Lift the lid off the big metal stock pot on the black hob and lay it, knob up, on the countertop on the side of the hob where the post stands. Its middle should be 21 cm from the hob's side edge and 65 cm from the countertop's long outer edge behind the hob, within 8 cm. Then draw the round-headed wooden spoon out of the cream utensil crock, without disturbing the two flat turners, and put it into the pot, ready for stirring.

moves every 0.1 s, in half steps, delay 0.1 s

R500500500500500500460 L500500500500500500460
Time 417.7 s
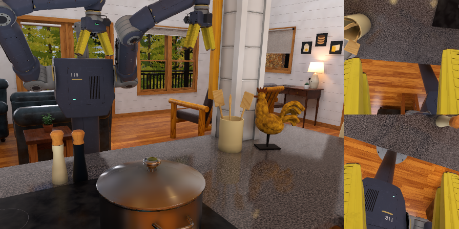C512 R418502548500600500427500432110e344463509 L530493553500600500427500432110e454475553

R500508486496496498460 L503504491500504497500
R500520466491492497460 L510508476501510492500
R501536438484486494500 L516514457504518485500e500538478
R502548418475480493460 L523520442505524479500
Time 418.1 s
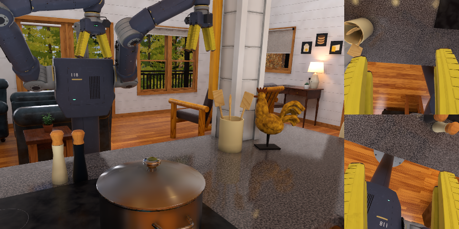C512 R418505543502600496429498429098e342464508 L532494550504600501423504436092e454477551

R502556406473476492460 L525524434506528477500
R503558403472476491460 L526524433507530475500
R506558401470476492460 L528524432507530475500
R509558401468476493471 L525524431506530474500
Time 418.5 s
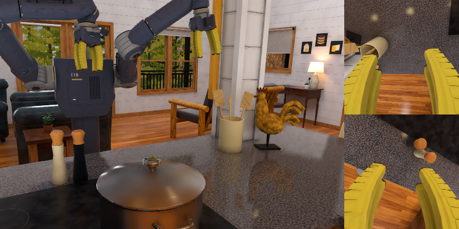C512 R419517523510597477442487419044e335469504 L537499536522598504414521454071e455490545

R516558404467476494500 L528524432504530475500
R518558404468476496500 L527524430504530475500
R524558405468476496500e491542477 L528524432504530475500
R530558406467476498500e498538480 L528524432504530475500
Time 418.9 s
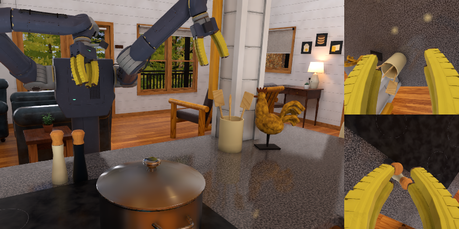C512 R423530502519589459456470415024e330475499 L543504521539592501411539475071e459506541

R535560407467478501500e507512493 L528524432504530475500e515560494
R540558411465478502500e520488508 L529524433504530475500
R544556413465478502500e535476515 L529522433504530475500
R549556417466478504500e551476518 L528522432504530475500
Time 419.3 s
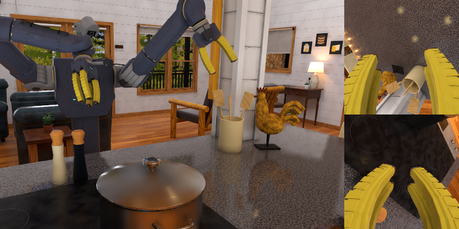C512 R430543482526578442471449419024e332479498 L549509506555583495416555497071e462519540

R555554418466480507500e567482516 L528522432504530475500
R557554421467480508500e575508506 L528522432504530475500
R563554422466482511500e577532495 L528522432504530475500
R568554426466484511500 L528522432503530473500
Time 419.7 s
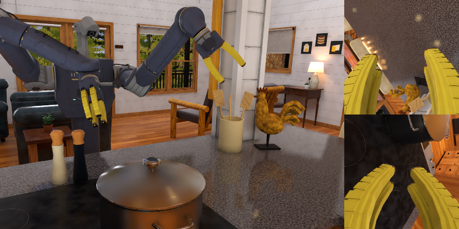C512 R442555465531564430486430430024e345476500 L555514491567573486429568517071e466529540

R573552430466484514500 L528522432503530473500
R575552433464486515500 L528520432504530475500
R579550438466486514500 L527518434504530475500
R579548442467488516500e606552523 L527518434504530475500
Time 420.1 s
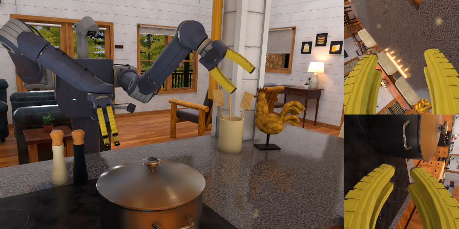C512 R457566450533549419502414449024e364487499 L560519476574561473448578534071e469536541

R569538452470492513500e595546528 L523518445502526479500
R555526467478494510500 L519512460501520484500
R531514481486496505500 L510504476500512490500
R514504492494498502500
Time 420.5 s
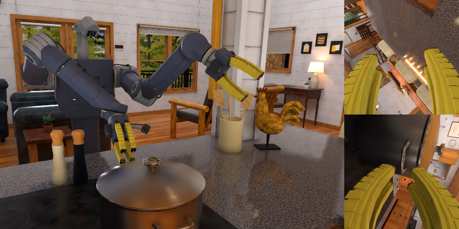C512 R470574440534537414513407465024e382498504 L564523465576553463465582545071e472539542

L503498500
R501500502
hold
hold
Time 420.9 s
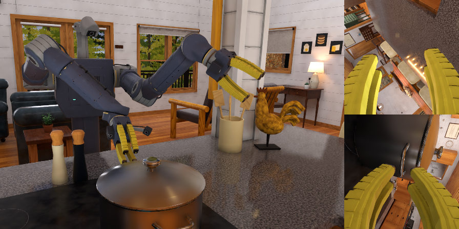C512 R471574440534536413513407467024e384499504 L565523465577552462466583544071e473540542

R506506481
R514512464
R518518456
R518518456
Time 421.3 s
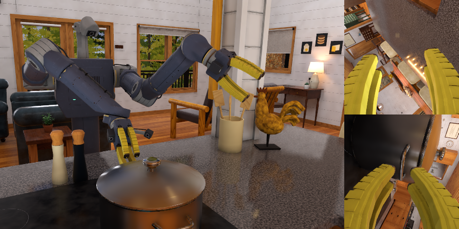C512 R473576435534536413513407467024e385503504 L565523464577552462466583544071e472540542

R517516459499500498500
R515514465
R509508481
hold
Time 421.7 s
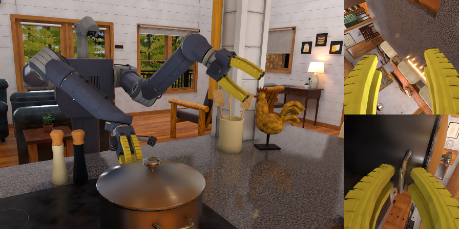C512 R476579427534536413513407467024e387511503 L565523465577552462466583544071e472540542

R500500500
R500500500500500500476
hold
hold
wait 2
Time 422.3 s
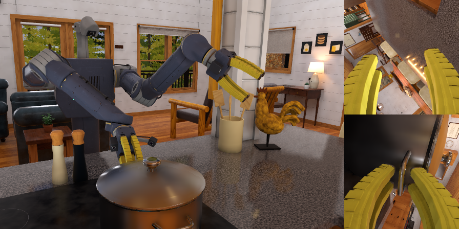C512 R476579427534536413513407467024e388512503 L565523465577552462466583544071e472540542

hold
hold
hold
hold
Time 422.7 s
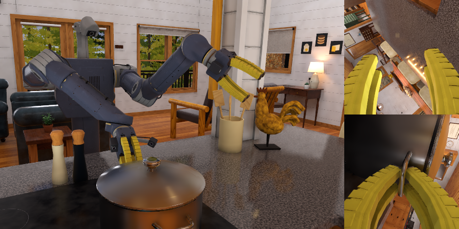C512 R477580426534536413513407467001e388512503 L565523464577552462466583544071e472540542

hold
R495494511
R490494521
R489494527
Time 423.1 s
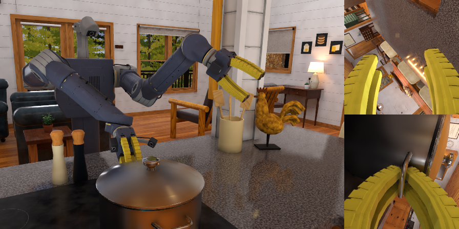C512 R476580427534536413513407467000e387512503 L565523464577552462466583544071e472540542

R492494523
R492494520
R492494520
R493494515
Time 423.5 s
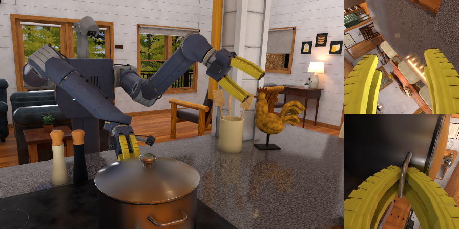C512 R474580432534536413513407467000e387508503 L565523464577552462466583544071e472540542

R497494507
hold
hold
R501496502500500500522
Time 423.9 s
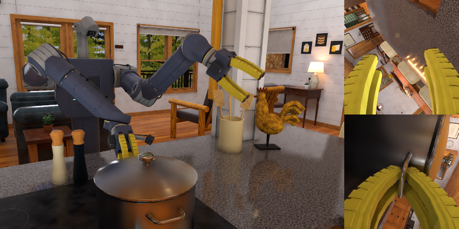C512 R474580433534536413513407467000e386507503 L565523465577552462466583544071e472540542

hold
hold
R498496501
hold
hold
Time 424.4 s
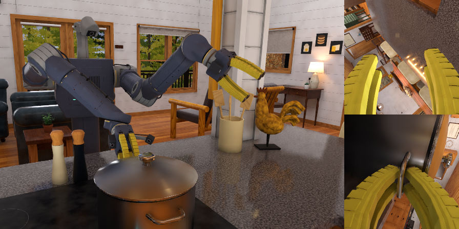C512 R474579433534535413513406467014e386507503 L565523465577552462466583544071e472540542

hold
hold
R495498511 L493502497500504497500
R488490525502500499500 L483508490504508492500
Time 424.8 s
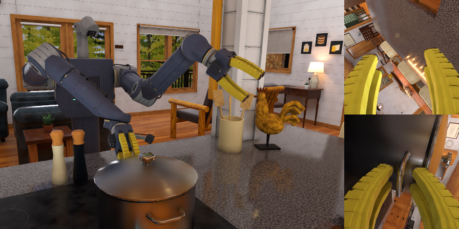C512 R474579434534535413513407467029e386507503 L565523465577552462466583544071e472540542

R471482539506498498506e468460493 L467514481508514487500
R452476546514498495500 L456518475511520480500
R433472547520498491500 L448522471511524478500
R423470544528498488500 L445524467513526476500
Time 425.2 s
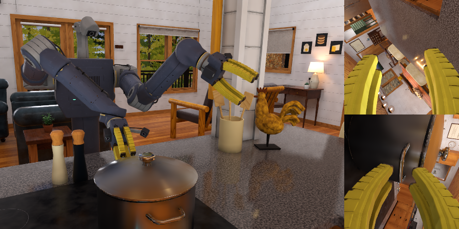C512 R468576441536539415511408463029e380499502 L559525461577547456479583552071e467547541

R418470540532498487500 L445522467513526476500e484560509
R417470538532498487500 L443522467513526476500e498562514
R420472539531496488500 L445524470513526476500e505560518
R423474537531496488500 L443524467513526476500e500552517
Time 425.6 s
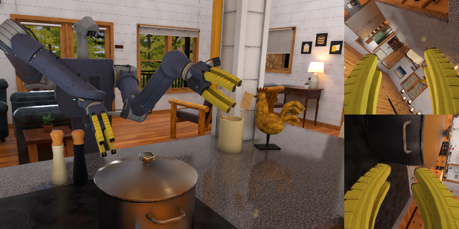C512 R451569450541552425504417445037e357487497 L547530454575538446504579561071e462559543

R433478530528498491500 L443524467513526476500
R450482523520498493500 L443522467513526476500
R471490515512498496500 L443522467513526476500
R487498506 L442522465513526476500
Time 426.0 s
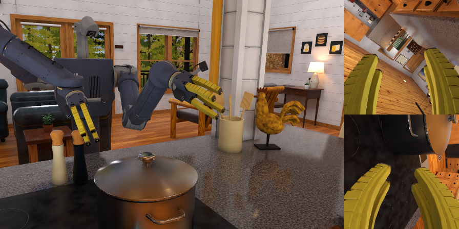C512 R437564457547561436499428431037e336482496 L534535447570531436529569566071e460569545

L442522465513526476500
L441522468513526476500
L441520468513526476500
L440522466513526476500
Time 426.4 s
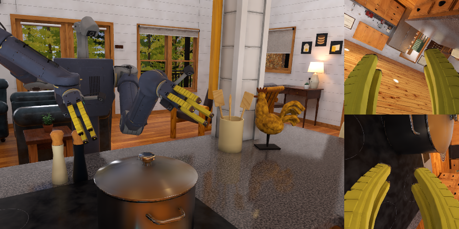C512 R435564458547563438499430429037e333482496 L521540440562526426553555564071e457575547

L440520466512526475500
L440520466512526475500e507518510
L440520466512526475500
L439518465512526475500
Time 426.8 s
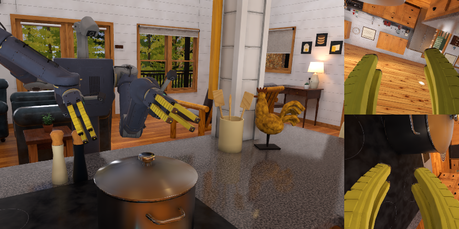C512 R435564458547563438499430429037e333482496 L508544433552523418573538557071e457579549

L436518464511526478500
L437520466511526478500
L439520469512526475500
L441520468512524475500
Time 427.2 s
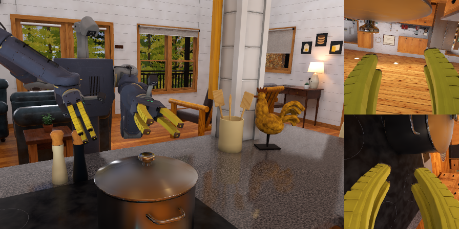C512 R435564458547563438499430429037e333482496 L495548425540522411588518545071e457580550

L449514472511522480500
L462510480508516487500
L478506489504510492500
hold
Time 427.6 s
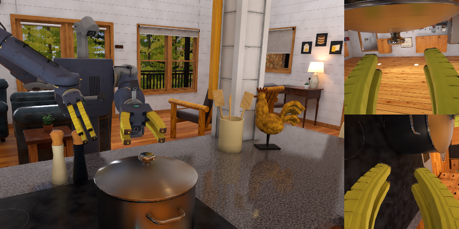C512 R435564458547563438499430429037e333482496 L484552419531524408595501532071e458579549

hold
L502500499500502500500
hold
L500500500
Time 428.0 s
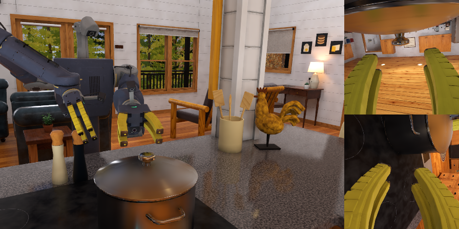C512 R435564458547563438499430429037e333482496 L483552419529524407596500529071e458579549

L501502492500500500491
L506508474497500500500
L512510458
L516512453
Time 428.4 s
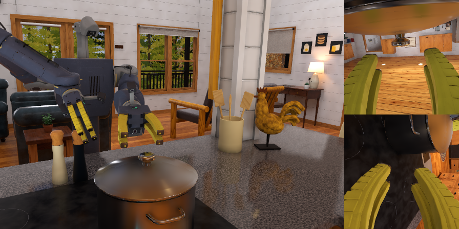C512 R435564458547563438499430429037e333482496 L483553416528524407596500529071e458577548

L514512451497500500500
L514514451
L511512453497500500500
L513510459
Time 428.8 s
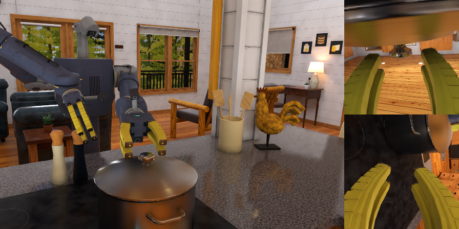C512 R435564458547563438499430429037e333482496 L486556405528522407596500529063e457565543

L507508471
hold
L498500497500500500500
L502500499
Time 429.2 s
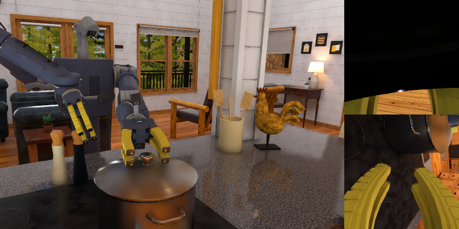C512 R435564458547563438499430429037e333482496 L488557399528521406596500529063e456550539

L502500499500500500460
L500500500500500500460
L500500500500500500460
hold
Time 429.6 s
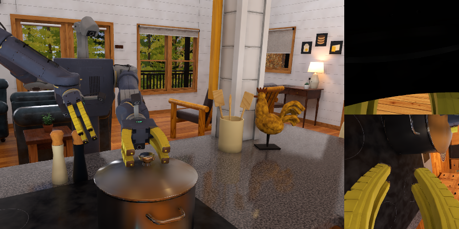C512 R435564458547563438499430429037e333482496 L488557399528521406596500529062e456549539

L500500500500500500460
L500498500500500500460
L500498500
hold
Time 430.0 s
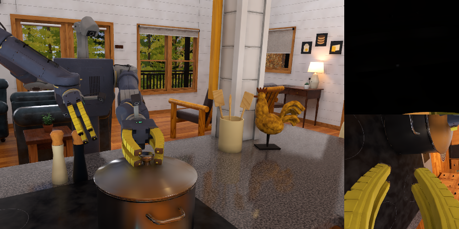C512 R435564458547563438499430429037e333482496 L488558399528521406596500529030e456549539

hold
hold
L500474500
L502452503500498500500
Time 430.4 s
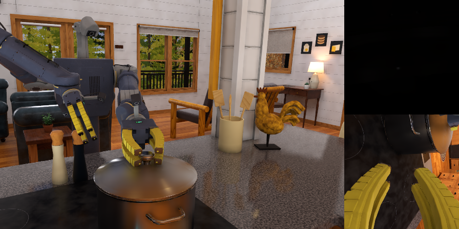C512 R435564458547563438499430429037e333482496 L488558399528521406596500529029e456550539

L519438516500492500500
L538446534500484500500
L561470552500474500500e518556515
L575494565499464498500e518564519
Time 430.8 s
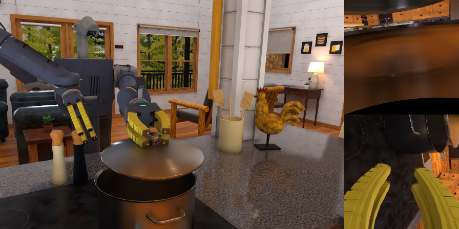C512 R435564458547563438499430429037e333482496 L494546404536521409593500537028e457552540

L585506573499462498500
L585508573497462500500
L586508574498460501500
L585508573500460500500
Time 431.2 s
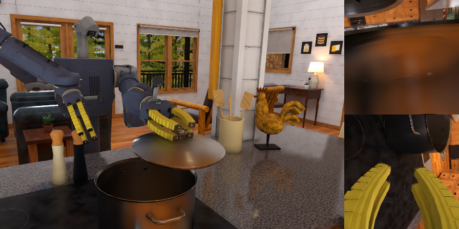C512 R435564458547563438499430429037e333482496 L511547419559521422580500560028e461565544

L585508573500460500500
L586508574500460500500
L584508575500460500500
L583508574500462500500e528502509
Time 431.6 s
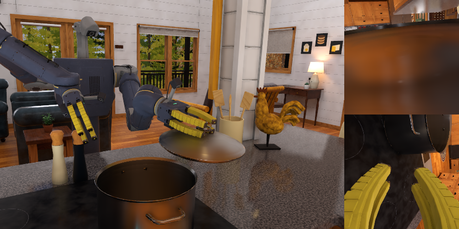C512 R435564458547563438499430429037e333482496 L529549435578521441560500580028e464570547

L583510574500462500500e533498509
L583516574500462500500e531496510
L578526573500464500500
L575536572500464500500
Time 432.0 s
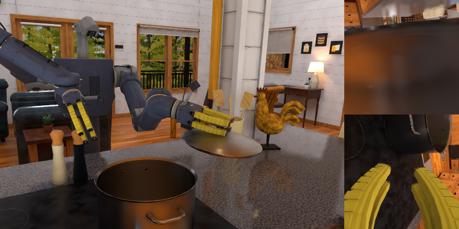C512 R435564458547563438499430429037e333482496 L546552451591521464536500593027e471571549

L568552570500468500500
L561562567500472500500
L552576561500476500500
L545582554500480500500
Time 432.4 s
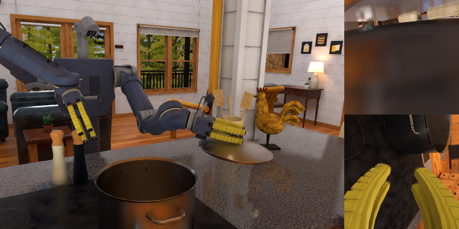C512 R435564458547563438499430429037e333482496 L560564465597521485515501599027e476574552

L539588549500484500500
L536590548500484500500e522528524
L534590549500484500500
L533590548501486502500
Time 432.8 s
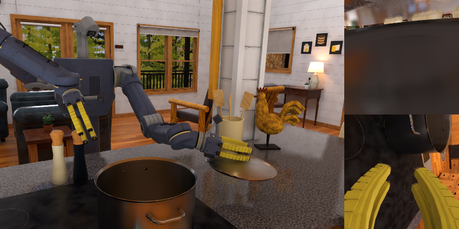C512 R435564458547563438499430429037e333482496 L569583476598520497502501600027e480580557

L530580543501488502500
L524568534501490502500
L515550521501494502500
L507534510500496500500
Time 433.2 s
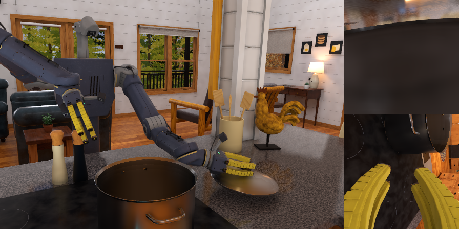C512 R435564458547563438499430429037e333482496 L575599484598520506494500600026e483583560

L502526503
L501524502
L500514500
hold
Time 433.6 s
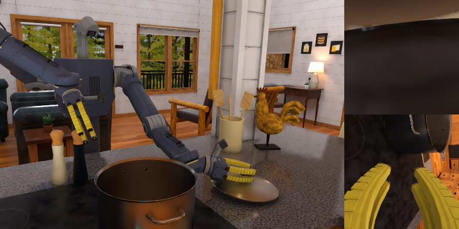C512 R435564458547563438499430429037e333482496 L575604485598518507493500600027e483581559

hold
hold
L500500500500500500500
hold
hold
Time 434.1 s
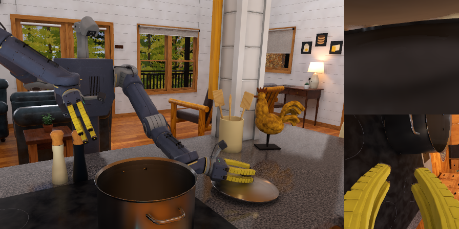C512 R435564458547563438499430429037e333482496 L575605485598517507493500600027e483581559

hold
L500500500500500500538
hold
hold
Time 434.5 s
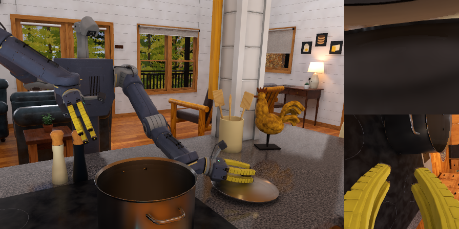C512 R435564458547563438499430429037e333482496 L575605485598517507493500600027e483581559

hold
hold
L502500499500500503500
hold
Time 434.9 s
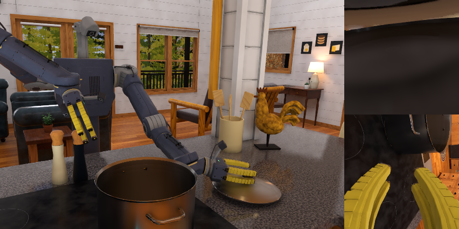C512 R435564458547563438499430429037e333482496 L575605485598517507493500600056e483581559

hold
hold
hold
L499500498498500511515
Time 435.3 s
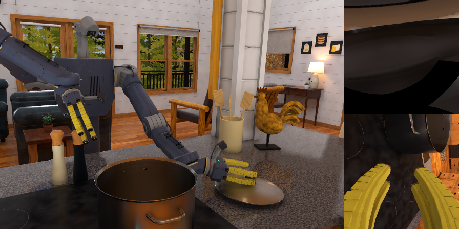C512 R435564458547563438499430429037e333482496 L575605485598517507493500600067e483581559

L499502498498500521500
L497502500499500523500
L497500500499502520500
L497498500498502518500
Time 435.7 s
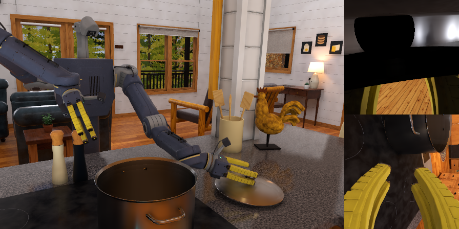C512 R435564458547563438499430429037e333482496 L575605485595530507493500600071e483581559

L497498500498500518500
L497496500498500518500
L497496500498500518500
L497498500498498518500
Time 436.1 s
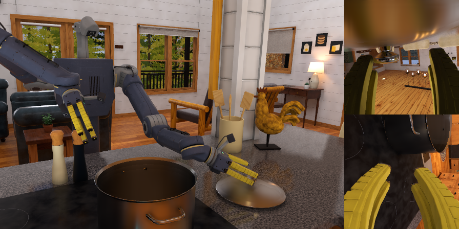C512 R435564458547563438499430429037e333482496 L575604485590542506494500600083e483581559

L497498500498500518500
L497498500499500516500
L498500501499500513500
L499498498499500508500
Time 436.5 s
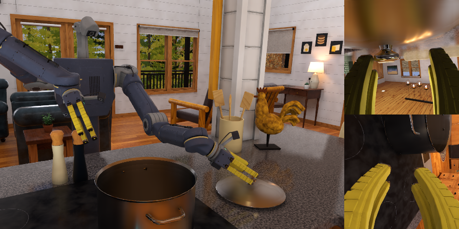C512 R435564458547563438499430429037e333482496 L574604485584553506493500600083e483578558

hold
hold
hold
L487482499
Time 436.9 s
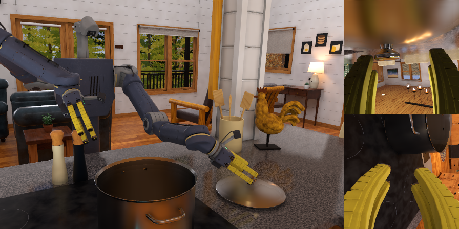C512 R435564458547563438499430429037e333482496 L574604485583556505493501600083e483577557

L472460502502498499500
L462438512502494496500
L463426528500488497472
L477428555498478501500e494508502
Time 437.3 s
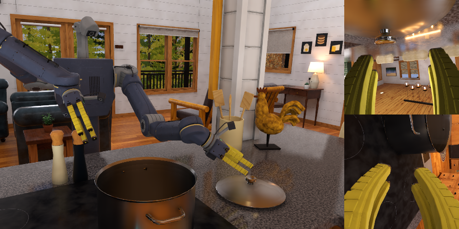C512 R435564458547563438499430429037e333482496 L568594487584554508491500600083e480580557

L495434579498468504500
L506440593496462505500
L505442594496462505500
L505442594496462505500
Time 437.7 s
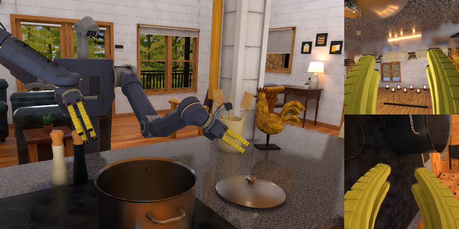C512 R435564458547563438499430429037e333482496 L566580503579557523470503595072e480581558

L505442594496462508500
L506442593496462508500
L504442593496462508484
L504442593494464509500
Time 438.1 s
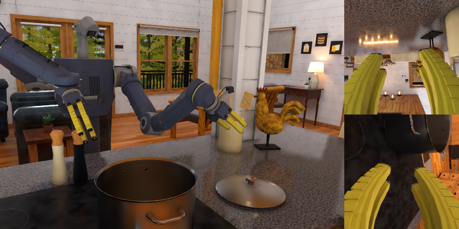C512 R435564458547563438499430429037e333482496 L567568523567562540446505584054e480578556

L504442593492464510500
L504440593494464512500
L504440593494466512500
L504442593494466512500
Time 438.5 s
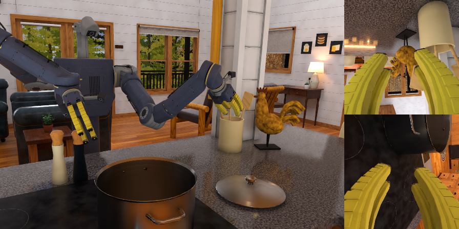C512 R435564458547563438499430429037e333482496 L568555543551570550427505568041e480568552

L504442593492466513500
L503444588491468511500
L503446581492470510500
L504458565494476509500
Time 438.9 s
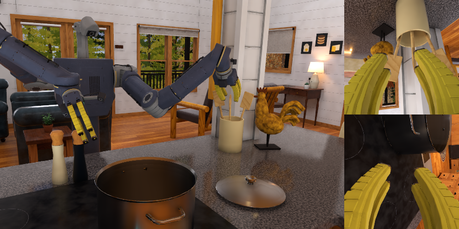C512 R435564458547563438499430429037e333482496 L569544562532577554413502549041e483553549

L503470547496482508500
L501484526
hold
L500498500
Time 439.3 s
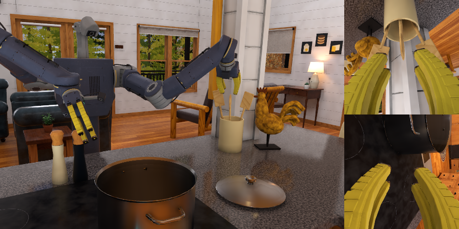C512 R435564458547563438499430429037e333482496 L569538570523580555408499540041e487543549

hold
hold
hold
L504514509500498500493
L507530520499498498500e500522503
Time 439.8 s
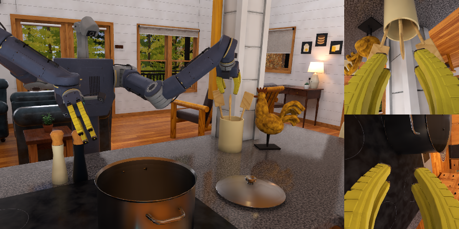C512 R435564458547563438499430429037e333482496 L569538570523580555408499540041e487542549

L511540526e501530504
L511540526497498500500
L512542528
L511542529500498500500
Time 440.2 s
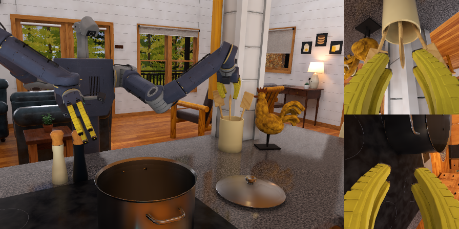C512 R435564458547563438499430429037e333482496 L571546575523581554408500538035e488548550

L510538525500498500500
L509530520
L504518512
hold
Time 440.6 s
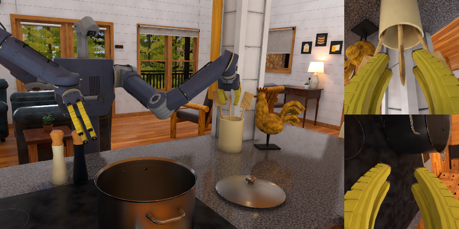C512 R435564458547563438499430429037e333482496 L573553581522581554407501537035e490556553

hold
L502498499499500498465
hold
L500500500
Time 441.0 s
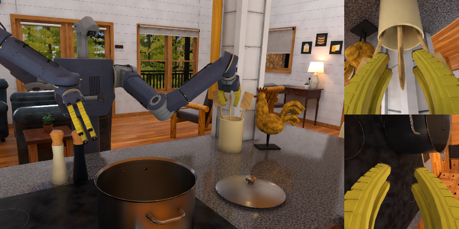C512 R435564458547563438499430429037e333482496 L573554581523581554407501537035e490557553

hold
hold
hold
hold
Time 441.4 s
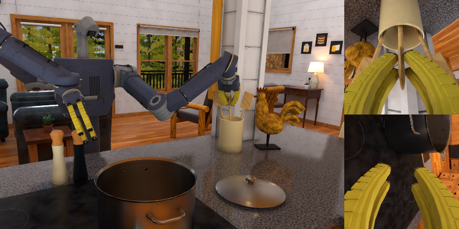C512 R435564458547563438499430429037e333482496 L573554581523581554407501537007e490557553

hold
hold
hold
L498478497
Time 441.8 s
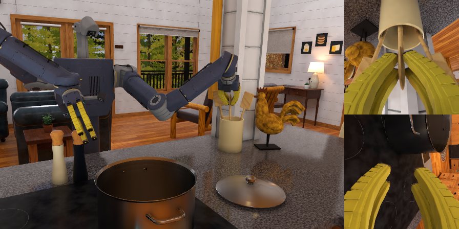C512 R435564458547563438499430429037e333482496 L573554581523581554407501537006e490557553

R504498502502498499500 L496452491
R518496515504494495500 L494432485501502502500
R537494528508490490500 L493424483
R563492544511484488500 L494420485500502500500
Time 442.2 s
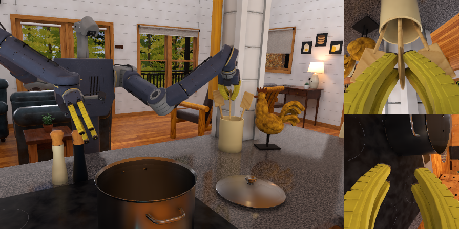C512 R437563459549563440500431428037e333482496 L572546579523581554407501537006e490549551

R578490555513478484500 L494420485
R585486563516474481500 L494420485500502500500
R586488564518474480500 L493420483
R587486566517474479500 L493420483500504500500
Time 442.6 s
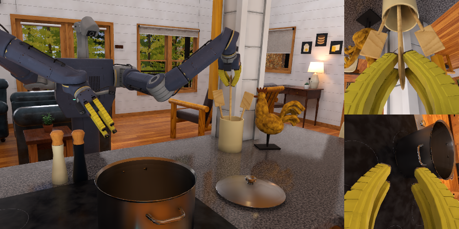C512 R452561470564562454503438422037e337487494 L571528576523581554408500539006e489532549

R589486567517474479500 L493420483
R587486566515474480500 L489416481498502501500
R589486567515474480500 L481416477494502502500
R587486566517474479500 L459442465482504505500
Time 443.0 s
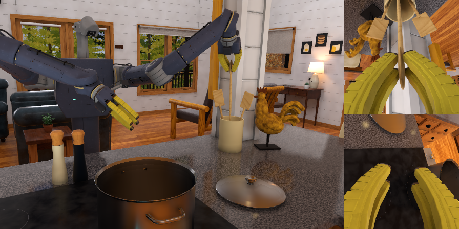C512 R471558484579556474510447416037e344494492 L569511572523581553408500540006e488515549

R587486566517474479500 L435472455470504506500e435430487
R586488564517474479500 L425490452465504510500
R589488565517474479500 L427494451464504511500
R589486565517474479500 L432496452462504512500
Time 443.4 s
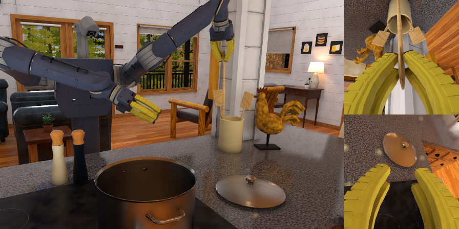C512 R489555498589546496519455413037e355503491 L557502563521591536410504543006e476500548

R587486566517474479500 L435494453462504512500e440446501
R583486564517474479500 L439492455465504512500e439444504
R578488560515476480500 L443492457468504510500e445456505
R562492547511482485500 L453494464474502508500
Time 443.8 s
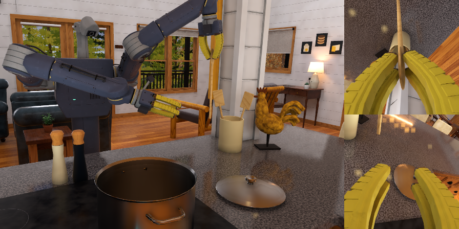C512 R508552512593531519530463412037e371508495 L543501553514599510411508544006e462490547

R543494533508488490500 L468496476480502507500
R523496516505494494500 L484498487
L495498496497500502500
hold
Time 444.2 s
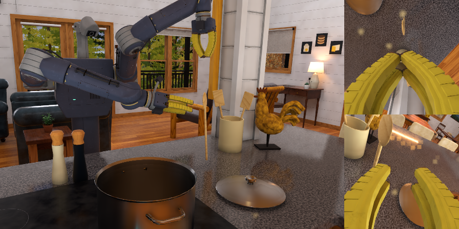C512 R518551520593522530536466413037e381511499 L536501547510599495411511544000e456485547

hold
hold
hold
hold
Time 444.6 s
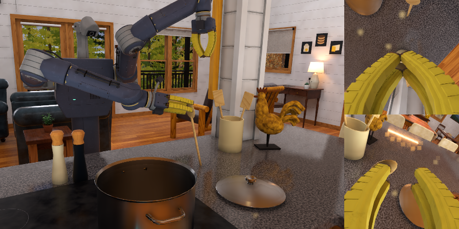C512 R518551520593522530536466413037e381512499 L536500547509599495411511544000e456485548

L501510502491500501535e498498501
L503520500482498503500e496496501
L504532502475496506500e499502498
L504542502467496506500
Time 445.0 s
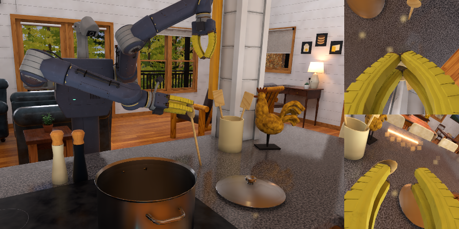C512 R518551520593522530536466413037e381512499 L536502548508599489410513542000e455485548

L504550502465496505500
L501552502463496506500
L498554501463498506500e503506498
L497560502463496506500e502504499
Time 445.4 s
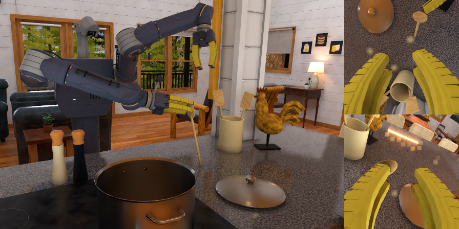C512 R518551520593522530536466413037e381512499 L537512548505593464408519536036e456488546

L494562499463496506500
L493566497463496506500e508510497
L492570499465496505500e508502501
L487572499465496505500e513494505
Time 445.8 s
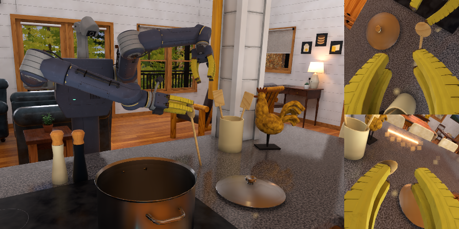C512 R518551520593522530536466413037e381512499 L536526548502579439407523527036e457490546

L486574498463496506500e520486511
L486578498463494506500e530482515
L483582497465494505500e544478521
L481586497465496505500e559484525
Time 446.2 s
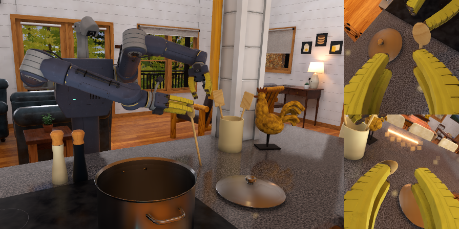C512 R518551520593522530536466413037e381512499 L533542547502560420405526517036e462488548

L479586495465496505500e577498527
L479586495466496507500e591512529
L481586497466496507500e605520539
L483582497467496506500e616528548
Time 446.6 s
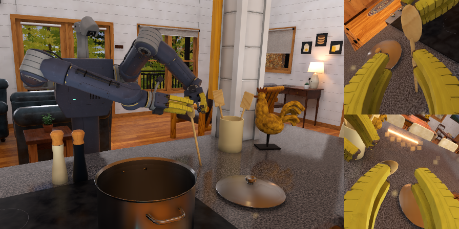C512 R518551520593522530536466413037e381512499 L528561546503536407403525507036e478487554

L486564498473496504500
L489544498482498503500
L494522502
L498508501498502501500
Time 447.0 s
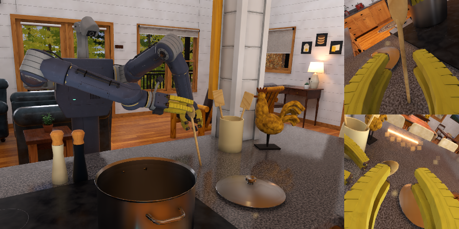C512 R518551520593522530536466413037e381512499 L525575545506516401403523498036e499492563

hold
hold
L502502482503500500492
L502506464
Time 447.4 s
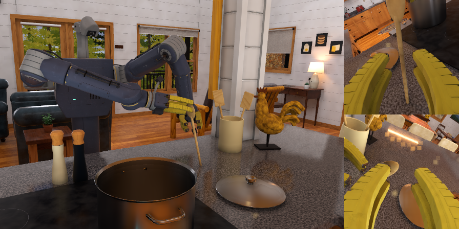C512 R518551520593522530536466413037e381512499 L525576545505515401403523499036e501493564

L502508454
L505508455502500499500
L503506456
L500504461502498499500
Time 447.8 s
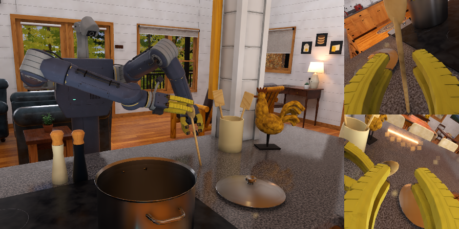C512 R518551520593522530536466413037e381511499 L526577536504517402403523500031e490499555

L498502477
hold
hold
L500500500500500500477
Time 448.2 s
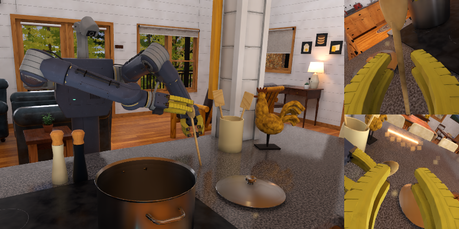C512 R518551520593522530536466413037e381511499 L526578531505518402403523499030e482503550

L500500500
hold
hold
hold
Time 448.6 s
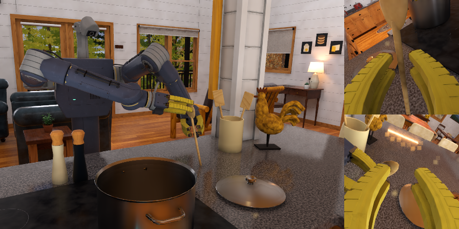C512 R518551520593522530536466413037e381512499 L526578531505518402403523499019e482503550

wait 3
L500500500500500500497
hold
hold
L500500500500500500504
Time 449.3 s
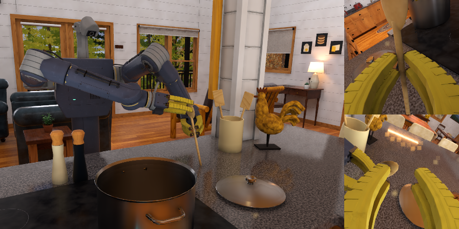C512 R518551520593522530536466413037e381512499 L526578531505518402403523499009e482503550

hold
hold
hold
hold
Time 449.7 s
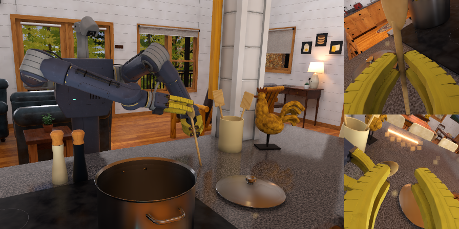C512 R518551520593522530536466413037e381512499 L526578531505518402403523499008e482503550

hold
hold
L512492506
L525482512
L530468515500500503500
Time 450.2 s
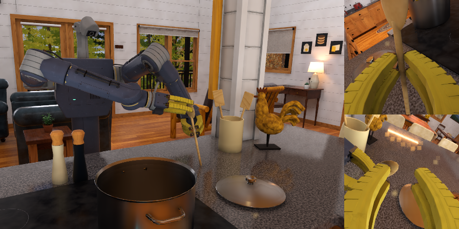C512 R518551520593522530536466413037e381512499 L527577532505518402403523499008e483502550

L526458516500500507500
L511446512500500514500
L496436508500500522500
L486424505499500527500
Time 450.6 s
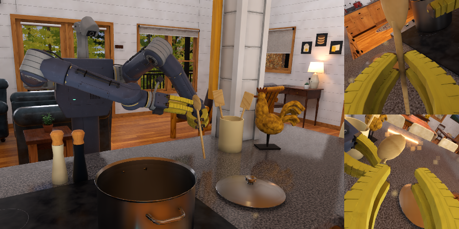C512 R518551520593522530536466413037e381512499 L531569535504518402402517499008e485495553

R498500501 L485418503497500531500
R497504507508498504500 L494418502498500533500
R496510512515498507500 L503420498498500533500e474450516
R495514521522496511500 L517422496499500530500e488446525
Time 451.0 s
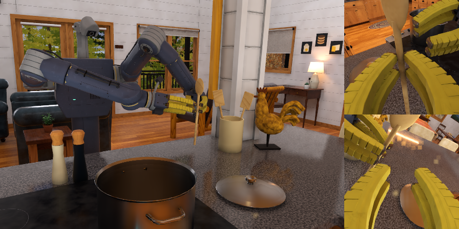C512 R518551520593522531537468412037e381511499 L529552536500518402400495499008e478483555

R491518526529494514500 L524426496498500528500e497452527
R491520528533494516500 L525436497498500526500e498468518
R491522528533494516500 L522448497499500523500
R491520528533494516500 L519462496499500516500
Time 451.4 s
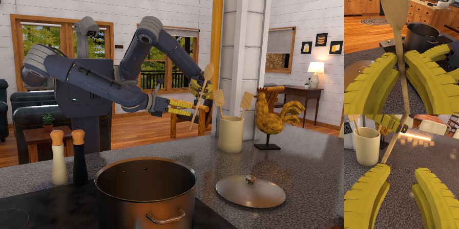C512 R516555525589524538541490410037e384507502 L533536535496517402404474499008e475474560

R491520528535494515500 L513472498500500510500e502484510
R491520528533494516500 L507484500499500506500e502486510
R489520527530494515500 Le501494504
R493512522524496510500
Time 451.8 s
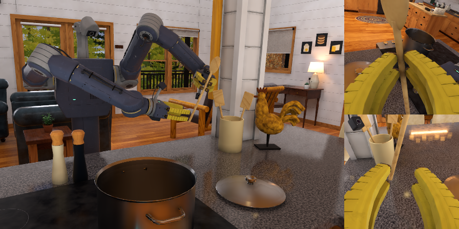C512 R514559531585523548545518412037e387507503 L536530534495516402406465499008e475471562

R496510515517498507500
R497506509508498504500
L500500500
hold
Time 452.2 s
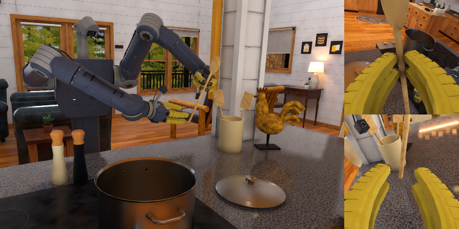C512 R513561535582521552545532417037e388508504 L536530534495516401406465499008e476471562

hold
R516502509500500500492
R530506515
R538508522
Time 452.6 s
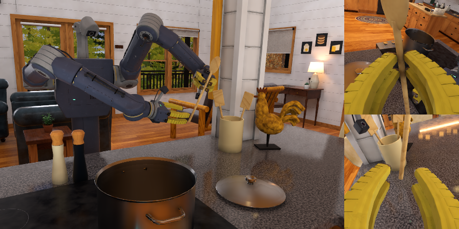C512 R515562536582521553545532417037e389509505 L536530534495516401406465499008e476471562

R537506521
R537506521
R533506519
R520504511
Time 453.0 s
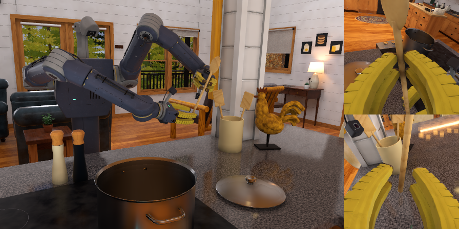C512 R523563541582521553545532417030e396511509 L536530534495516401406465499008e476471562

hold
R499500498500500500500
R499500498500500500476
R500500500
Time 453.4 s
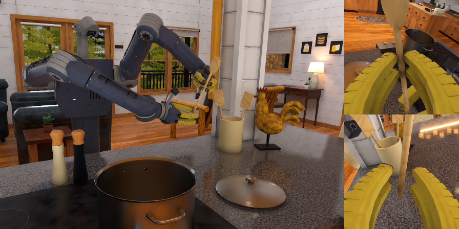C512 R524564542582521553545532417030e399512511 L536530534495516401406465499008e476471562

hold
hold
hold
hold
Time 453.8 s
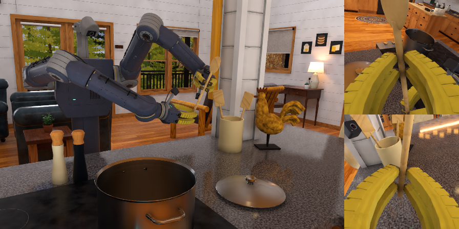C512 R524564542582521553545532417009e399512511 L536530534495516401406465499008e476471562

hold
hold
L500500500500500500537
hold
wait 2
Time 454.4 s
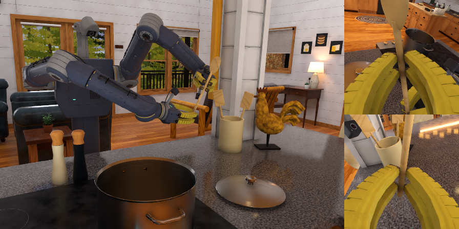C512 R524564542582521553545532417008e399512511 L536530534495516401406465499013e476471562

hold
hold
hold
hold
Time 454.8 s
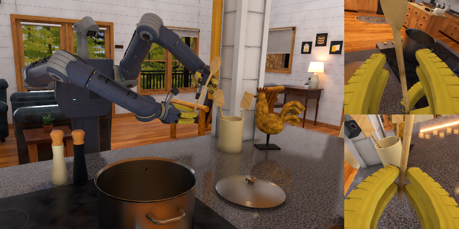C512 R524564542582521553545532417008e399512511 L536530534495516401406465499046e476471562

L500496510
L501486529
L504476551
L506470564
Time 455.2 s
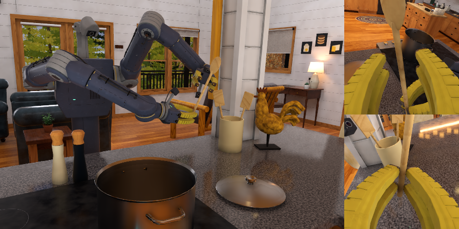C512 R524564542582521553545532417008e399512511 L536528538495516401406465499046e477469564

R497498492503500500500 L505472563
R492494481509502503500 L502476552
R483490465516504506500 L501484533
R478486454522504507500
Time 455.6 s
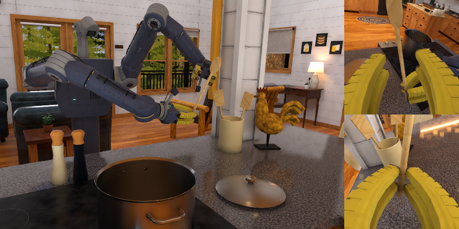C512 R523563539582520553544537418008e398512510 L537523551495516401406465499046e482459576

R473482443527504508500
R469480434533506509500
R465478429536506509500
R466478426536506509500 L500500500
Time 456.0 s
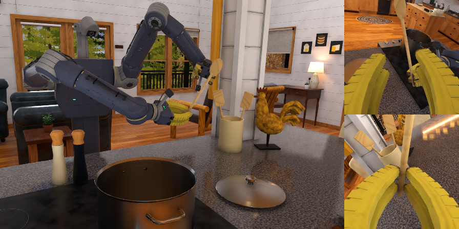C512 R517559526584514553537556426008e392512506 L537522552495516401406465499046e483457578

R467478428534506510500
R466476431534506510500
R465476429536506509500
R466478426536508509500
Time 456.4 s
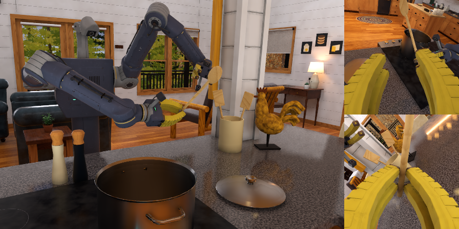C512 R510554511585507552529576442008e384513501 L537522552495516401406465499046e483457578

R467478428536508509500
R465478429536506509500
R467478428536506509500
R467478428534506510500
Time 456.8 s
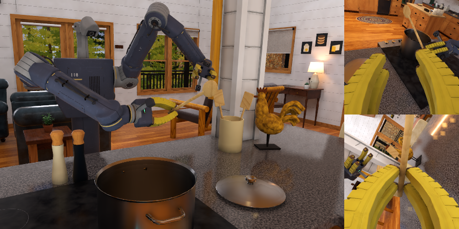C512 R502549495588500548520591464008e377515497 L537522552495516401406465499046e483457578

R466478431533506509500e470514485
R468478430535508508500
R469482431536508509500
R473482436536508509500
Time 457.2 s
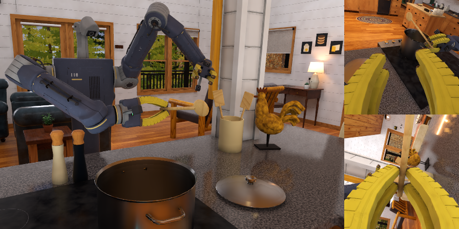C512 R495544480590495543512599488008e371517494 L537522551495516401406465499046e483457578

R474484438536506509500
R476486438534506510500
R479486442534508510500
R482486447536508509500
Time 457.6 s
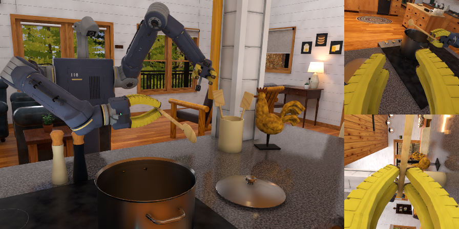C512 R490541466593492537503599514008e368519492 L537522551495516401406465499046e483457578

R483490448535508508500
R484492450533508509500e488514494 L500500500
R486492451534508510500e489512495
R488494455536508509500
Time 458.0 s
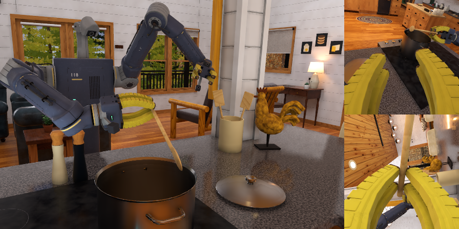C512 R486539455595490529498592540008e366521491 L537522552495516401406465499046e483457578

R490496458534508510500
R491498460534508510500
R493498461534508510500
R494498460536506509500
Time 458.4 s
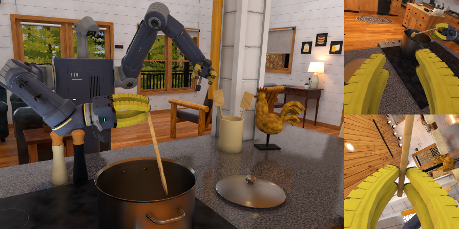C512 R484538446597491521494578563008e365521491 L537522552495516401406465499046e483457578

R494496460536506509500e503512500
R493500461534508510500
R492514464530508508500
R495540472523506506500
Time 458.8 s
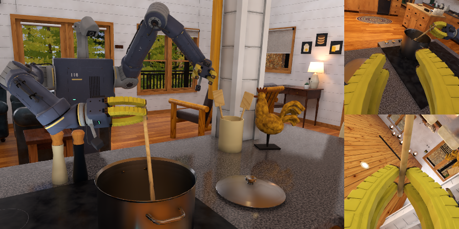C512 R482538438599494514492558581008e366523491 L537522551495516401406465499046e483457578

R499562484515504504500
R500564493
R500552497
R502542499500500500500
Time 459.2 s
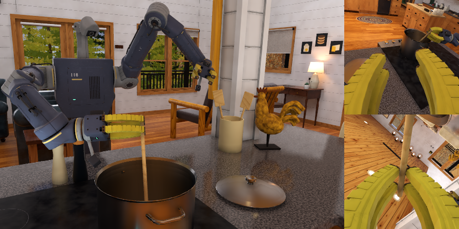C512 R482550435599495512492550586008e368530492 L537522552495516401406465499046e483457578

R500532500
R500526500
R500520500
hold
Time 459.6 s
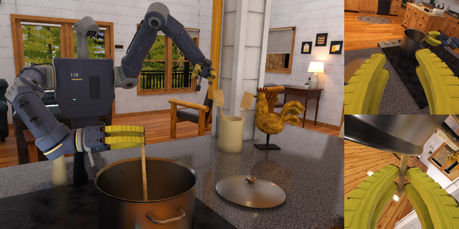C512 R482557435599495512492550586008e370537492 L537522552495516401406465499046e483457578

R500502500
hold
hold
R500502500500500500532
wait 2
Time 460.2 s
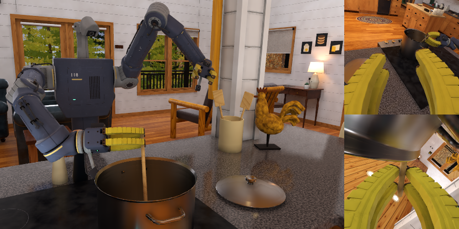C512 R482558435599495512492550586008e371538493 L537522552495516401406465499046e483457578

hold
R500500500
hold
hold
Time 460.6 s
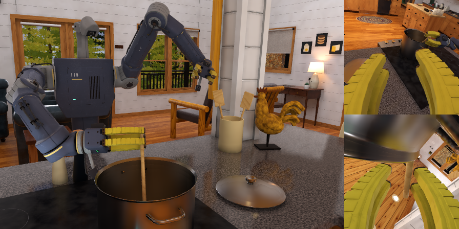C512 R482558435599495512492550586040e371538493 L537522552495516401406465499046e483457578

hold
R487498499
R466496497
R439484494
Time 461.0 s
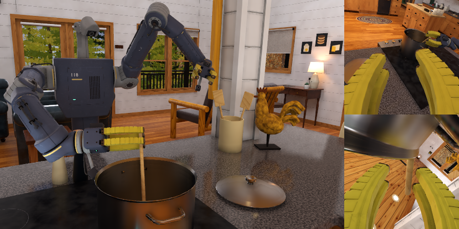C512 R480558435599495512492550586041e369537492 L537522552495516401406465499046e483457578

R421470492
R414454492
R418444491501500502500
R432444494
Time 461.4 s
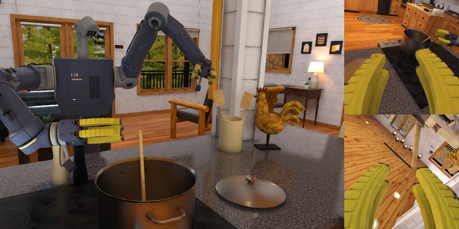C512 R464550433599495511493550586041e351527487 L537522552494516401406465499046e483457578

R451456496e448470495
R471474496500498500500e467490498
R486488498
hold
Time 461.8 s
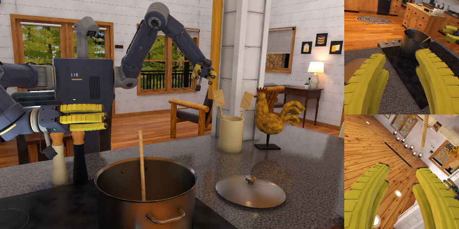C512 R454542432599495511493550587041e339520485 L537522552494516401406465499046e483457578

hold
hold
hold
hold
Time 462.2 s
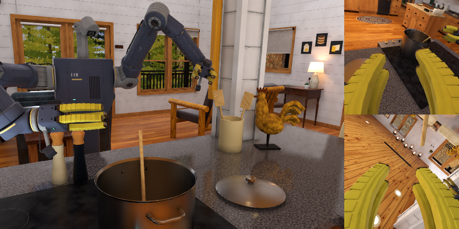C512 R454542432599495511493550587041e339520485 L537522552495516401406465499046e483457578

hold
hold
hold
hold
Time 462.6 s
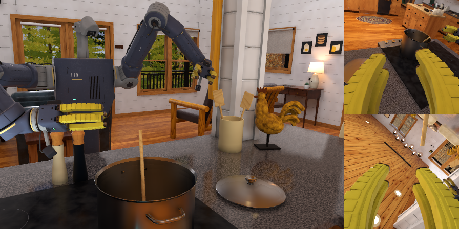C512 R454542432599495511493550587041e339520485 L537522552495516401406465499046e483457578

done
